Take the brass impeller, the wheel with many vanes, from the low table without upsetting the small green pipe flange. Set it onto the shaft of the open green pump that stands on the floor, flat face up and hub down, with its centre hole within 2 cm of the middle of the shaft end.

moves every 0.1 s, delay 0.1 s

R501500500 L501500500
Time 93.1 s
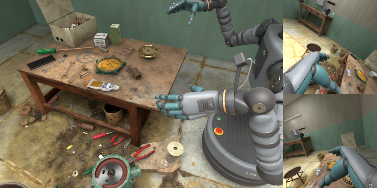C544 R543600489437548439422462550096t515488623i521606624m504606625r487607622l472604602e627644513 L523604360463549579590499543096t515512623i521394624m504394625r487393622l472396602e592640316

Rt500499499i500502499
Rt500492497i500509496m500505498r500503499
Rt499485492i500515491m500514492r500509495l499505497
Rt501480487i500521485m500516489r500515490l499511492
Rt501485488i500515488m500514488r500516488l498517485
Rt500491492i500510491m500509492l499513488
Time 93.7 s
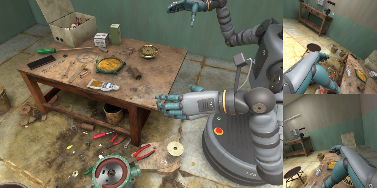C544 R543600489437548439422462550096t516471614i521623613m504621616r487619614l471612597e627644513 L523604360463549579590499543096t515512623i521394624m504394625r487393622l472396602e592640317

Rm500508494r500508494
Rt500498497r500506495l499504495
Rt500499498l499503496
R501502500 L501501500
R501508500e499508500 L501507500e500508500
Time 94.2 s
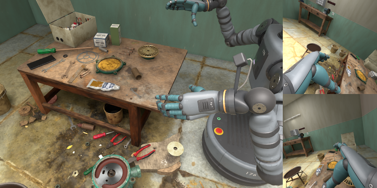C544 R543600489437548439422462550096t515464606i521630607m504630608r487630605l470623586e627644513 L523604360463549579590499543096t515512623i521394624m504394625r487393622l472396602e592640317

R501515500e499516500 L501516500e499516499
R500522500e500522500 L500522500e500522500
R500526500e502525498 L500526500e502526502
R501524500e502524498 L501525500e502525502
R501520500e500520500 L501520500e500520500
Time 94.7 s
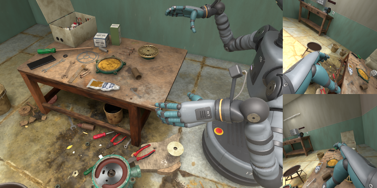C544 R543610489437548439422462550096t515464606i521630607m504631608r487631604l470623586e628654512 L523614360463549579590499543096t515512623i521394624m504394625r487393622l472396602e592650317

R501519500e499519500 L501518500e499519499
R501520500e500520500 L501519500e500520500
R501519500e500520500 L501519500e500519500
R501517500e499518501 L501517500e499518499
R501512500e496515503 L501513500e497513497
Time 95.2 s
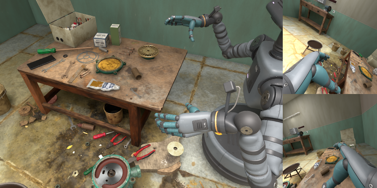C544 R543622489437548439422462550096t515464606i521630607m504631608r487631604l470623586e628666512 L523626360463549579590499543096t515512623i521394624m504394625r487393622l472396602e592662317

R500506500e496508502 L500506500e498506497
hold
L501499500
hold
hold
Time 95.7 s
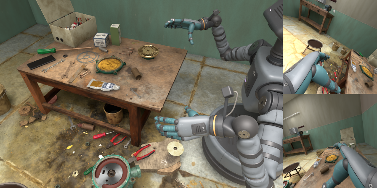C544 R543625489437548439422462550096t515464606i521630607m504631608r487631604l470623586e627669513 L523629360463549579590499543096t515512623i521394624m504394625r487393622l472396602e592665316

R497503503500501498500
R491506507501502496500
R483511512502504493500
R477515517502505491500
R471519521503507488500
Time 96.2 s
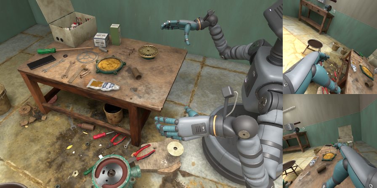C544 R537629493439554442421468553096t515464606i521630607m504631608r487631604l470623586e625667514 L523629360463549579590499543096t515512623i521394624m504394625r487393622l472396602e592665316

R469521522504508486500e477485502
R470522521505508485500e475486499
R472521519506507485500e475485498
R476519517508507486500e476484497
R479519515509506486500e476485495
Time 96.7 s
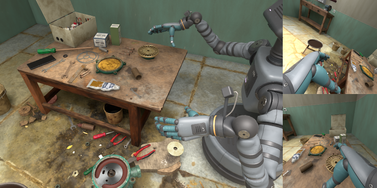C544 R521642505450575456422484561096t515464606i521630607m504631608r487631604l470623586e614658515 L523629360463549579590499543096t515512623i521394624m504394625r487393622l472396602e592665316

R481518513509506486500
R482517512509506486500
R484515511509505486500
R486514510509505486500
R488514509510505486500
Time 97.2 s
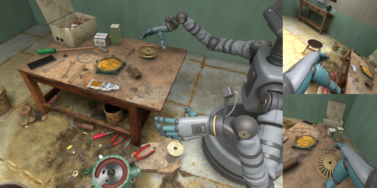C544 R512652513470592475426494567096t515464606i521630607m504631608r487631604l470623586e601649511 L523629360463549579590499543096t515512623i521394624m504394625r487393622l472396602e592665316

R489514508510505487500
R491512507509504489500
R493510506507504490500e487484490
R495507504505503493500e492487493
R498504503504502496500e493492495
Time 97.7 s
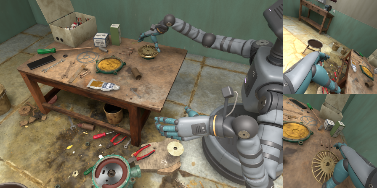C544 R507659517490599492431499572096t515464606i521630607m504631608r487631604l470623586e591640504 L523629360463549579590499543096t515512623i521394624m504394625r487393622l472396602e592665316

Re497497498
hold
hold
hold
R500506499
R500511499
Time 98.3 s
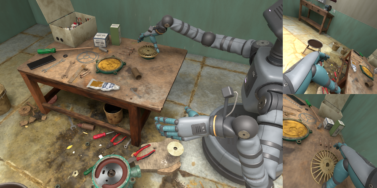C544 R506660518493600495432499573096t515464606i521630607m504631608r487631604l470623586e589638503 L523629360463549579590499543096t515512623i521394624m504394625r487393622l472396602e592665316

R500514499e503502503
R500513499
R501511499500500500500
R502508498
R502504499
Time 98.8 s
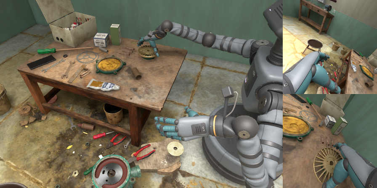C544 R506667517493600495432499573096t515464606i521630607m504631608r487631604l470623586e591640505 L523629360463549579590499543096t515512623i521394624m504394625r487393622l472396602e592665317

hold
hold
Rt500503503i500497503m500497503r500497503l501497504
Rt500508507i500491507m500491507r500491507l502492508
Rt500512510i500488510m500487510r500488510l502488511
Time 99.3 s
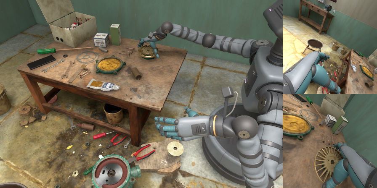C544 R506668517493600495432499573096t515465608i521628609m504629610r487629606l470621589e591641505 L523629360463549579590499543096t515512623i521394624m504394625r487393622l472396602e592665317

Rt500510508i500488509m500487509r500488509l501488510
Rt500505504i500502498m500488508r500488508l500491506
Rt500504502i500495501m500499499r500497502l499504497
Rt500512505i499491503m500499498r500498501
Rt500522508i499485506m500496498r500499500l500506496
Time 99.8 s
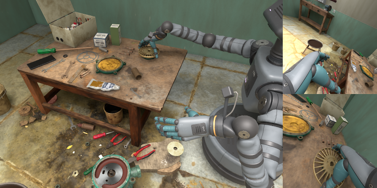C544 R506668517493600495432499573096t516473615i521619615m504619618r487616617l472609599e591641505 L523629360463549579590499543096t515512623i521394624m504394625r487393622l472396602e592665317

Rm500494500r501497501
Rt500523507i500482507m500489504r501494502l500497502
R501501500t499523507i500482508m501488505l500495503
Rm501489504
Rt499522507i499482507
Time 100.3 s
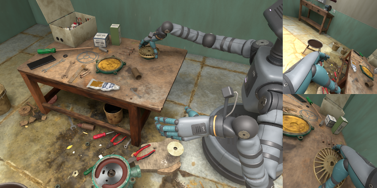C544 R506668517493600495432499573096t516478617i522617617m504617619r487615617l472608599e591641505 L523629360463549579590499543096t515512623i521394624m504394625r487393622l472396602e592665317

hold
hold
R500501500
R500499500
R501497499
R501494499t498522506
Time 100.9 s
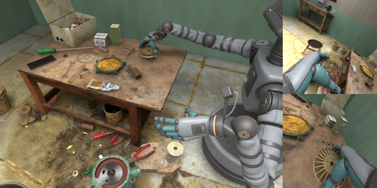C544 R506667517493600494432499573096t516477617i522617618m504617619r487614617l472608599e591641505 L523629360463549579590499543096t515512623i521394624m504394625r487393622l472396602e592665317

R501490500
R500487500
R500491500t497521506r502494502
R501494500
hold
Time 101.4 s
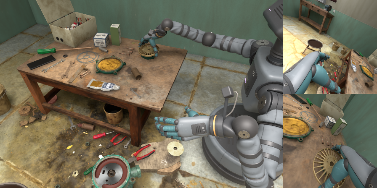C544 R506664517493600494432499573096t516478617i522617618m504617619r487614617l472608599e590639505 L523629360463549579590499543096t515512623i521394624m504394625r487393622l472396602e592665317

hold
hold
hold
Rt496520506i498481506
R501498501
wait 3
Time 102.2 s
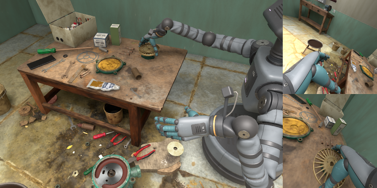C544 R507664517493600494432499573096t514477617i522616618m504617619r488614617l472608599e591639505 L523629360463549579590499543096t515512623i521394624m504394625r487393622l472396602e592665317

R501493499t498520506i498482506m501491502r501493503
R502487497
R502480493502499502500
R502476489504498504500t498519506r502491503
R504473484507498507500
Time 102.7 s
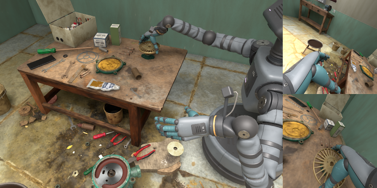C544 R507658515491600496431496572096t515477617i522617618m504617619r487614618l472608599e590637505 L523629360463549579590499543096t515512623i521394624m504394625r487393622l472396602e592665317

R505474479510497509500
R505479476511497511500
R504483475511497513500e509501508
R505487475512497513500e507497507
R505489473512497512500e505495505
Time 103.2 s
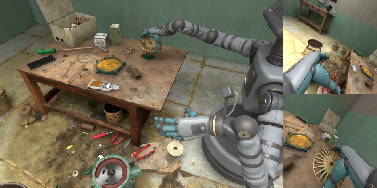C544 R508646503470594515431468565096t515477617i522616618m504617619r487614618l472608599e594637508 L523629360463549579590499543096t515512623i521394624m504394625r487393622l472396602e592665316

R506491471511496512500e504494504
R506493469510495513500e503493503
R506495463509494512500e497488498
R506498457507494510500e491484494
R507501453504493506500e487482488
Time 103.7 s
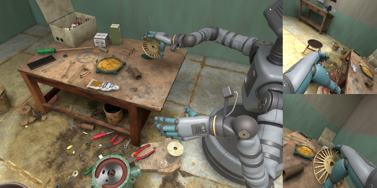C544 R510642485447580528437440550096t515477617i522616618m504617619r487614618l472608599e596633510 L523629360463549579590499543096t515512623i521394624m504394625r487393622l472396602e592665317

R506503452500492501500t498518506r502491503e485480485
R505506455495493495500e485477483
R504508460492494490500e486480482
R503509467491495487500e488490484
R502509472490495485500e490497487
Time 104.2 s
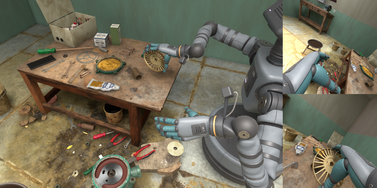C544 R513647460449584517428447545096t516476617i522616618m504616619r488613618l472608599e588622502 L523629359463549579590499543096t515512623i521394624m504394625r487393622l472396602e592665316

R501510476490496485500
R501512478491497485500t496518506r502491503
R501515480491497485500
R501518480491497485500
R501523481492497487500
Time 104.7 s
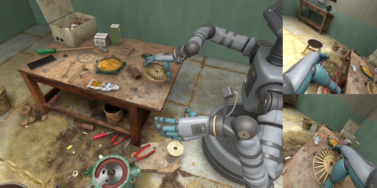C544 R515656445479598496413483546096t516476617i522616618m504616619r488613619l472608599e582623493 L523629360463549579590499543096t515512623i521394624m504394625r487393622l472396602e592665316

R501527483493497489500
R501528488495499493500
R501525493498500497500
R501518496
R501511498
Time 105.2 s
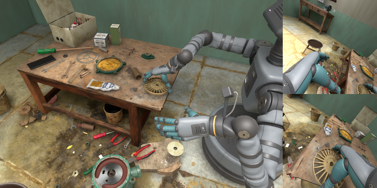C544 R515670439491599489411497545096t515476617i522616618m504616619r488613619l472608599e580629490 L523629359463549579590499543096t515512623i521394624m504394625r487393622l472396602e592665316

R501507500t496518505m500493501r502490503
R501505501
R501502501
hold
hold
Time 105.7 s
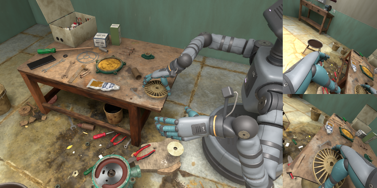C544 R515674439491599489411497545096t516477617i522616618m504617619r487613618l472608599e580631490 L523629359463549579590499543096t515512623i521394624m504394625r487393622l472396602e592665316

R501500500t499509504i499491503m500496501r501494502
Rt499500500i500499500m500499500r500500501
Rt497499499i500501499m500501499r500501499l500501499
Rt499499499i500501499m500502499r500501499l500502499
Rt499498498i500501499m500502498r500501498l500503498
Rt500498498i500502499m500502498r500502498l500503498
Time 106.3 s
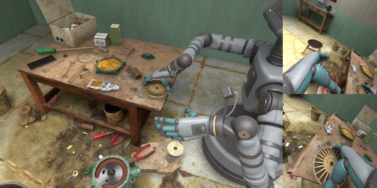C544 R515674439491599489411497545096t515475616i522619616m504619618r487616617l472609599e579631490 L523629359463549579590499543096t515512623i521394624m504394625r487393622l472396602e592665316

Rt498494495i499507494m500507494r501509493l500509493
Rt499494495i499506495m500506495l499509492
Rt500496497i499503497m500503498r500507495l499508493
Rt501500500
Rr500501499
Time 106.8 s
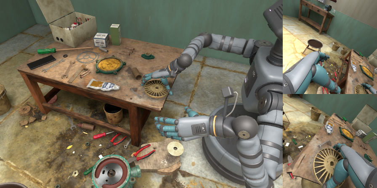C544 R515674439491599489411497545096t514468610i521625611m504626612r488625610l471619591e579631490 L523629359463549579590499543096t515512623i521394624m504394625r487393622l472396602e592665316

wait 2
Lt500501500i500498500
Lt500507497i500492496m500495498r500498499
Lt498514492i500486492m500487492r500491495l500495497
Lt500519488i500481487m500484489r500488492l499491494
Lt500517488i500482486m500485489r500481486l498484486
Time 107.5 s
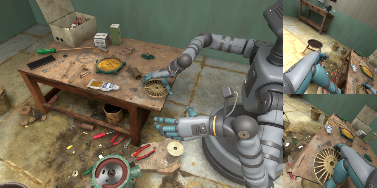C544 R515674439491599489411497545096t515468611i521625611m504625613r488626609l470621588e579631490 L523629359463549579590499543096t515519620i521389622m504388622r487390620l472394602e592665316

Lt501510490i500489490l498484485
Li500494494m500492494r500490492
Lt500501498
Ll499497497
R500496501t500497497i500503498m500503497r500503497l499502497 L500501503500501500500
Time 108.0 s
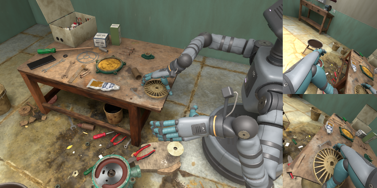C544 R515674439491599489411497545096t515468611i521625611m504625613r488626609l470621588e579631490 L523629359463549579590499543096t515536606i521371608m504370609r487370605l470376585e592665316

R501491501 L499503508499502500500
R502482503r500502498 L497507516498505501500
R502472507l500500501 L495511525497508501500
R505466515500501503500l501499502 L493514534496510500500
R508464525501503507500l501500500 L491515541494511500500
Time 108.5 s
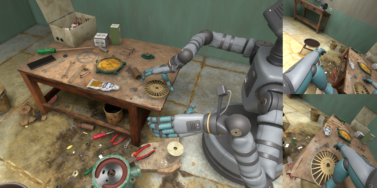C544 R516666440491599489411497545096t515466608i521627609m504628610r488629606l469623585e580627491 L522633366469551580593500536096t515536607i521370607m504369609r487369605l469375583e591665317

R510466533502504510500l500501499 L490516545493512500500
R512471538502505512500 L491515546493512500500
R513477541501505513500 L492513545492511500500e473481506
R513482541502505514500 L493512544490511499500e466490517
R513485542502506514500 L495512544489511499500e462498529
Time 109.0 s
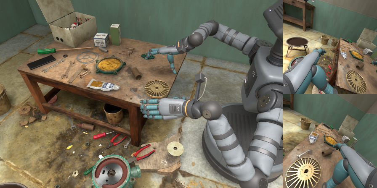C544 R520649459471595493417478551096t515465608i521627609m504628610r488629606l470624585e591622506 L517642390487562577599503514096t515536607i521370607m504369609r487369605l469375583e581656317

R514487544502506515500 L497511545488510500500
R515489546502506515500 L498512545486510501500
R515490546502506515500 L499512543485509502500
R514491547502506515500 L500512540485509502500
R514493547502506514500 L502512536485508502500
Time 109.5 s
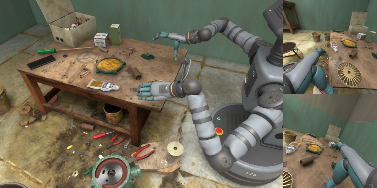C544 R527642484444583501433454559096t515465608i521627609m504628610r488629606l470624585e612626521 L515650414501580561600503494096t515536607i521370607m504369609r487369605l469375583e561655336

R514494545502506513500 L502513533485507502500
R512494540502504510500 L503514530485507503500
R509495533501503507500 L503515528484506503500
R506497523500502504500 L504515527484506503500
R504498514500501502500 L504515524485506503500
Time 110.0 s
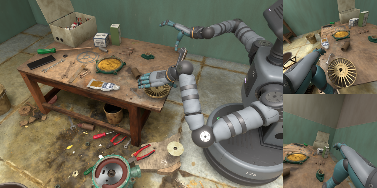C544 R532638507428569509450440562096t515465608i521627609m504628610r488629606l470624585e634630526 L516658432505594533598502479096t515536607i521370607m504369609r487369605l469375583e551651355

R502498506 L504514519487504503500
R501499501 L504511515490503503500
L503508510493503502500
L502505506495502502500
hold
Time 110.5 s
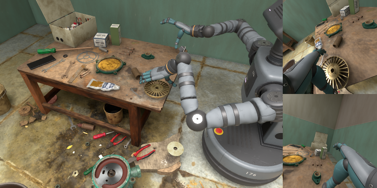C544 R533637512427568509452439563096t515465608i521627609m504628610r488629606l470624585e638630526 L517666441503599510595501470096t515536607i521370607m504369609r487369605l469375583e549647368

L501500500500500500500
hold
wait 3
R500499499
R500499498
hold
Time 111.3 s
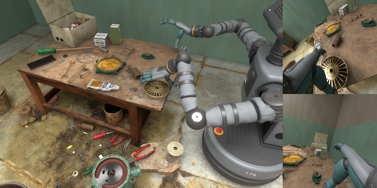C544 R533638511427568509452439563096t515465608i521627609m504628610r488629606l470624585e637630526 L518666442502600508595501470096t515536607i521370607m504369609r487369605l469375583e549647370

hold
L500505499
L499511499
L500514500
L500514500
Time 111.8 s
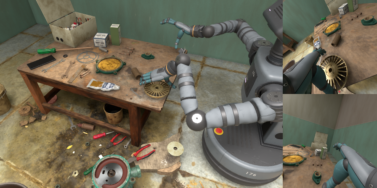C544 R533637511427568509452439563096t515465608i521627609m504628610r488629606l470624585e637630526 L517670442502600508595501470096t515536607i521370607m504369609r487369605l469375583e549649369

L501511499
L502508498
L502504499
hold
hold
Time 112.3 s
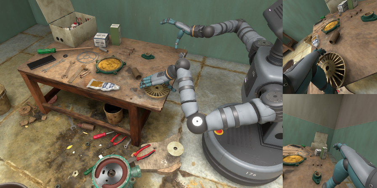C544 R533637511427568509452439563096t515465608i521627609m504628610r488629606l470624585e637630526 L518674441502600508595501470096t515536607i521370607m504369609r487369605l469375583e550652368

Lt500495505i500506505m500507505r500506505l502504505
Lt500489509i500512509m500512509r500511509l503509510
Lt500488509i500513510m500513510r500512510l502509510
Lt500491506i500507506m500509507r500512509l501511510
Lt500495504i500501500m500500499r500504503l500504503
Lt500500498i500501499
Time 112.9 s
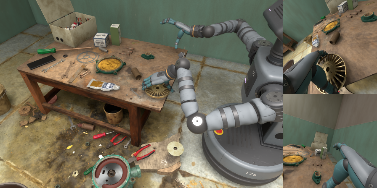C544 R533637511427568509452439563096t515465608i521627609m504628610r488629606l470624585e637630526 L518674441502600509595501470096t515527615i521380616m504381619r487384617l472388596e550652368

Lt500498500i500505502m500503500r500503501l500501500
L501501499t499496501i500506503m500505502l500502502
Lt499496503i500507504m500506503l500503503
Lt499494503i499507504m500505503
Lt499492504i499507504m500505503l500503502
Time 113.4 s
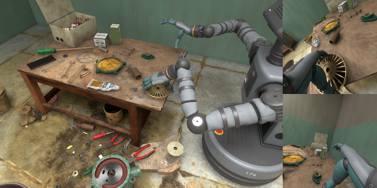C544 R533637511427568509452439563096t515465608i521627609m504628610r488629606l470624585e637630526 L518674441502600509595501469096t515525616i521382617m504382618r487385617l472390598e550652368

Lt499491504i499508504r501503501
Lt499491503i500509504m500506502
Lt499490503
Lt499489503i499510504m501507502r501504501
L500501500
L500500500t497489504i499512505m501508502
L500497499
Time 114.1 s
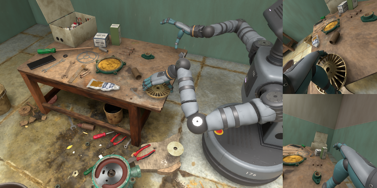C544 R533637511427568509452439563096t515465608i521627609m504628610r488629606l470624585e637630526 L518674441502600509595501470096t516521617i521382617m504382619r487385617l472392600e550652368

L501495499t497487504i499513505m501509502r501505502
L501491500
L500488500t498484505i499513505
L500489499
L500492499t498482505i499514505m500510502r501506502
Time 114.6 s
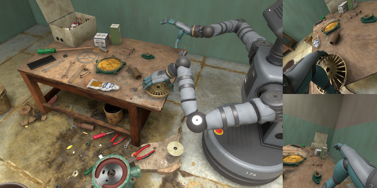C544 R533637511427568509452439563096t515465608i521627609m504628610r488629606l470624585e637630526 L518672441502600508595500470096t515522617i521383617m504383619r487386617l472392600e550650368

hold
Lt498480506i499515505r501507502
hold
L500496499t498478507i499516506m501511503r501507503
L500491498
L499484496500500502500t499477506i499514505
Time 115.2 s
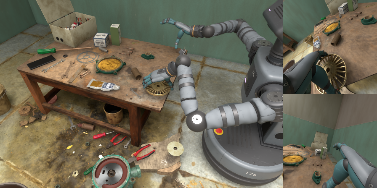C544 R533637511427568509452439563096t515465608i521627609m504628610r488629606l470624585e637630526 L518670441502600508595501470096t514523617i522384618m504383619r487386617l472392600e549649369

L498476494501499504500m501509502r501507503
L496471491503498508500e497487492
L496469488504497512500i498514505r501509503
L496471485505497515500t498478506m500510502r501510503
L495474485505497517500
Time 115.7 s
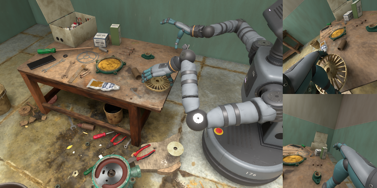C544 R533637511427568509452439563096t515465608i521627609m504628610r488629606l470624585e637630526 L516657438490599512595513472096t515522617i522383618m504383620r487386618l472392600e548644365

L494478484504496517500
L494481483504496517500
L493484482504497517500
L492485481504497517500t496478506m501510502r502510503
L491487478504496517500
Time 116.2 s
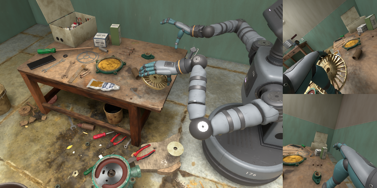C544 R533637511427568509452439563096t515465608i521627609m504628610r488629606l470624585e637630526 L510645428455587518586548482096t516522617i521383618m504383620r487387618l472392600e551645353

L490488475504495517500
L486489471503494516500e511503473
L481488465502492513500e512500470
L478489460501491509500e512497473
L476492457500491504500t495479506e513495473
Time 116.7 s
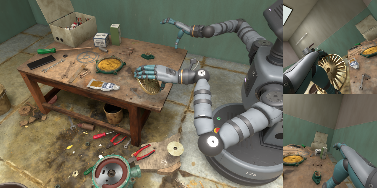C544 R533637511427568509452439563096t515465608i521627609m504628610r488629606l470624585e637630526 L503639414431571516571571492096t516522617i521383618m504383620r487387619l472392600e555646341

L475495456500490501500e512495478
L475498456500490500500e512496481
L476502457500490500500e512497482
L476506457500490500500e512498484
L476510457500490500500e511500487
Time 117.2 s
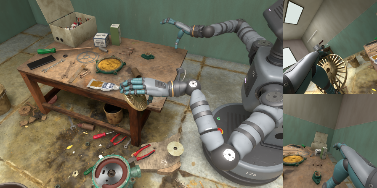C544 R533637511427568509452439563096t515465608i521627609m504628610r488629606l470624585e637630526 L489637389427568503568573505096t514523617i521384618m504384620r487387619l472392600e563644328

L476513458500490501500i499513504r502511503e510501489
L477519461500490500500
L478523463500490500500
L481526466501491496500
L483528471503492490500
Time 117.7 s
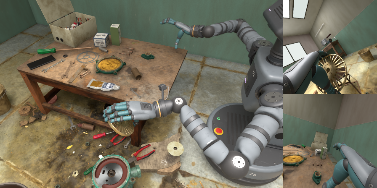C544 R533637511427568509452439563096t515465608i521627609m504628610r488629606l470624585e637630526 L475647366428568490566573518096t514523617i521384618m504384620r487387619l472392600e568645323

L486526477505494486500
L489523483506495485500
L491520487506495484500
L492520489506496484500
L493519490507497484500
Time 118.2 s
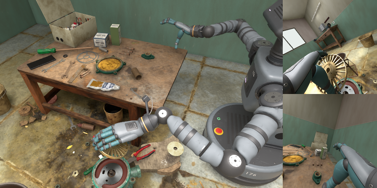C544 R533637511427568509452439563096t515465608i521627609m504628610r488629606l470624585e637630526 L468663353449585489579551533096t514523617i521384618m504384620r487387619l472392600e566646326

L494520491507497484500
L494522492507497484500
L494525492507497484500
L495528492507497485500e487497519
L495530493506497487500t497479506i499511504r502512504
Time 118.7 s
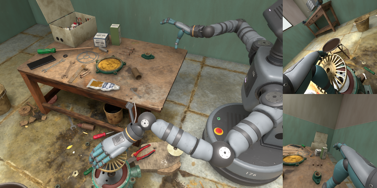C544 R533637511427568510452439563096t515465608i521627609m504628610r488629606l470624585e637630526 L465677348479598501588519543096t514523617i521384618m504384620r487387619l472392600e559645333

L496529494504498491500
L499526497502499496500
L500519498501500499500t496480506r502513504
L500513499
L501507499
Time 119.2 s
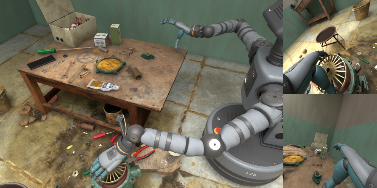C544 R533637511427568510452439563096t515465608i521627609m504628610r488629606l470624585e637630526 L464693346494599508589502546096t514523617i521384618m504384620r487387619l472392600e555647341

hold
L501498500
hold
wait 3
L501497501
hold
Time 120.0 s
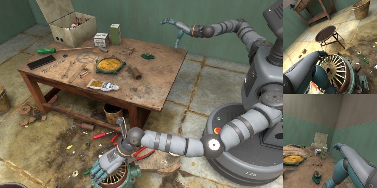C544 R533637511427568510452439563096t515465608i521627609m504628610r488629606l470624585e637630526 L464695346494599508589502546096t514523617i521384618m504384620r487387619l472392600e556648341

L501497500
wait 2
L501500500497500499500
L501502499494500497500t497480506m500509502r502514504
L501503500
L501502500
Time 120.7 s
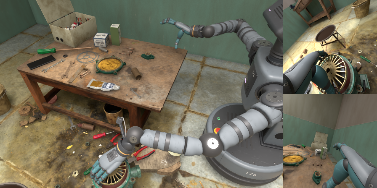C544 R533637511427568510452439563096t515465608i521627609m504628610r488629606l470624585e637630526 L464696346496600504589502546096t514523617i521384618m504384620r487388619l472392600e555648343

L500501500
hold
hold
hold
L501498499
L502498499
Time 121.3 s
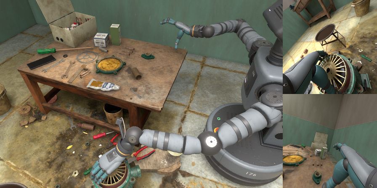C544 R533637511427568509452439563096t515465608i521627609m504628610r488629606l470624585e637630526 L464697346496600503589502546096t515523617i521384618m504384620r487388619l472392600e554648344

hold
L502498500
L502498501
L501498501
L500498501
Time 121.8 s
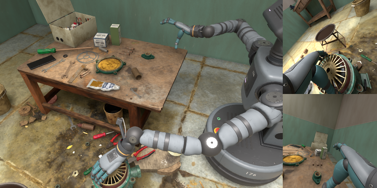C544 R533637511427568510452439563096t515465608i521627609m504628610r488629606l470624585e637630526 L464698346496600503589502546096t515523617i521384618m504384620r487388619l472392600e555648343

hold
L500498501
L501499500
hold
hold
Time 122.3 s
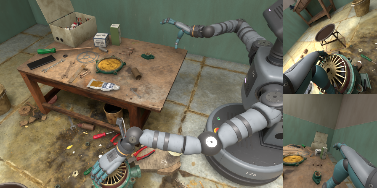C544 R533637511427568509452439563096t515465608i521627609m504628610r488629606l470624585e637630526 L464698346496600503589502546096t515523617i521384618m504384620r487388619l472392600e554648344

hold
L501501500
L501504500
L501506500
L501505500
L501502500
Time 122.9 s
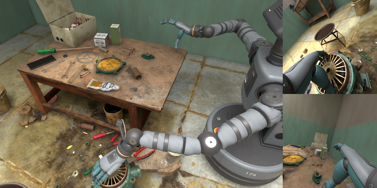C544 R533637511427568509452439563096t515465608i521627609m504628610r488629606l470624585e637630526 L464701346496600503589502546096t515523617i521384618m504384620r487388619l472392600e555649344

hold
Lt495481505i499510504m500510502r503513504
L501498500
L501499500t501484506i499508503m500507502r502509503
Lt498496502i500503501m500503501r501504501
Lt500501500i500500499m500500499r500500499
Lt499501499i500499499m500499499r500499499l500498499
L501499500t502502499i500498499m500498499r500498499l500497498
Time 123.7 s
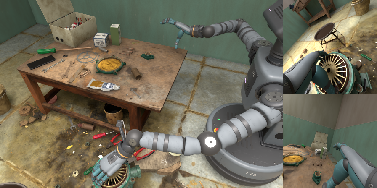C544 R533637511427568509452439563096t515465608i521627609m504628610r488629606l470624585e637630526 L464701346496600503589502546096t516525617i521383617m504383619r487387619l472392600e554649345

Lt499502498i500497498m500497498r500498499l500497498
Lt501505496i500494496m500494495r500493495l501496496
Lt497504496m500493494r500489491l499491492
Lt499503497m500496496r500491493
Lm500499499r500496496l499493494
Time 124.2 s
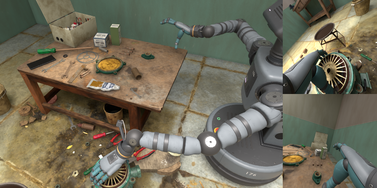C544 R533637511427568509452439563096t515465608i521627609m504628610r488629606l470624585e637630526 L464701346496600503589502546096t516530613i521377613m504377615r487379613l472387596e554649345

L501498500t501502498i500497497m500497498r501496497l499494494
L501493500t500503497i500496497m500496497r501496497
L501486500499500501500i500496497l499496496
L502479500498500504500
L504475500496500508500
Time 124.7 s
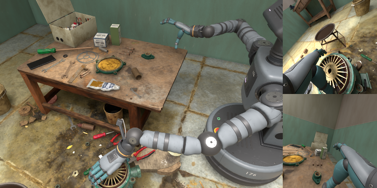C544 R533637511427568509452439563096t515465608i521627609m504628610r488629606l470624585e637630526 L464698346496600502589503546096t515534609i521373610m504372611r488371607l470378587e555649344

L506475501495500512500
L507476502494500515500e514499476
L508479502493500516500
L509480502493500516500
L509481502493500516500
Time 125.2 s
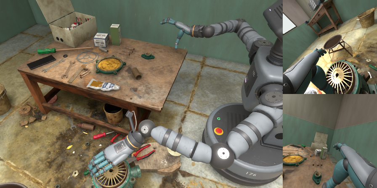C544 R533637511427568509452439563096t515465608i521627609m504628610r488629606l470624585e637630526 L466685346472596491585529544096t515534609i521372609m504372610r488371607l470378587e562648331

L509481502494500515500
L510482503495500513500
L510483502495500512500
L509485501496500509500
L507489501498500505500
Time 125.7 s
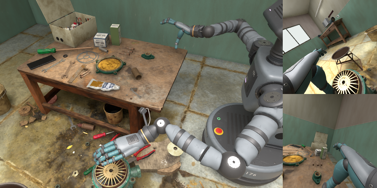C544 R533637511427568509452439563096t515465608i521627609m504628610r488629606l470624585e637630526 L471674347446582480572557539096t515534609i521372609m504372610r488371607l470378587e569649324

L504494501499500502500
hold
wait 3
L500500500
hold
L500500499
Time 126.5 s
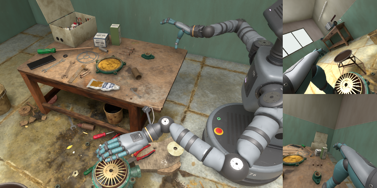C544 R533637511427568509452439563096t515465608i521627609m504628610r488629606l470624585e637630526 L472672347444580479570560538096t515534609i521372609m504372610r488371607l470378587e569649323

hold
hold
hold
hold
hold
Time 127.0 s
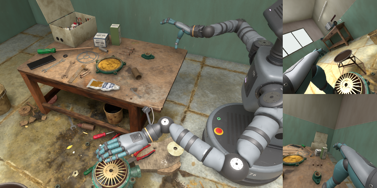C544 R533637511427568509452439563096t515465608i521627609m504628610r488629606l470624585e637630526 L472672347444580479570560538096t515534609i521372609m504372610r488371607l470378587e569649323

hold
hold
hold
hold
hold
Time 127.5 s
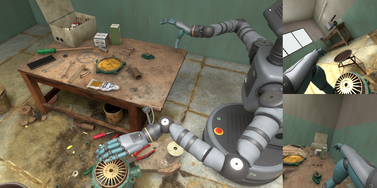C544 R533637511427568509452439563096t515465608i521627609m504628610r488629606l470624585e637630526 L472672347444580479570560538096t515534609i521372609m504372610r488371607l470378587e569649323

done
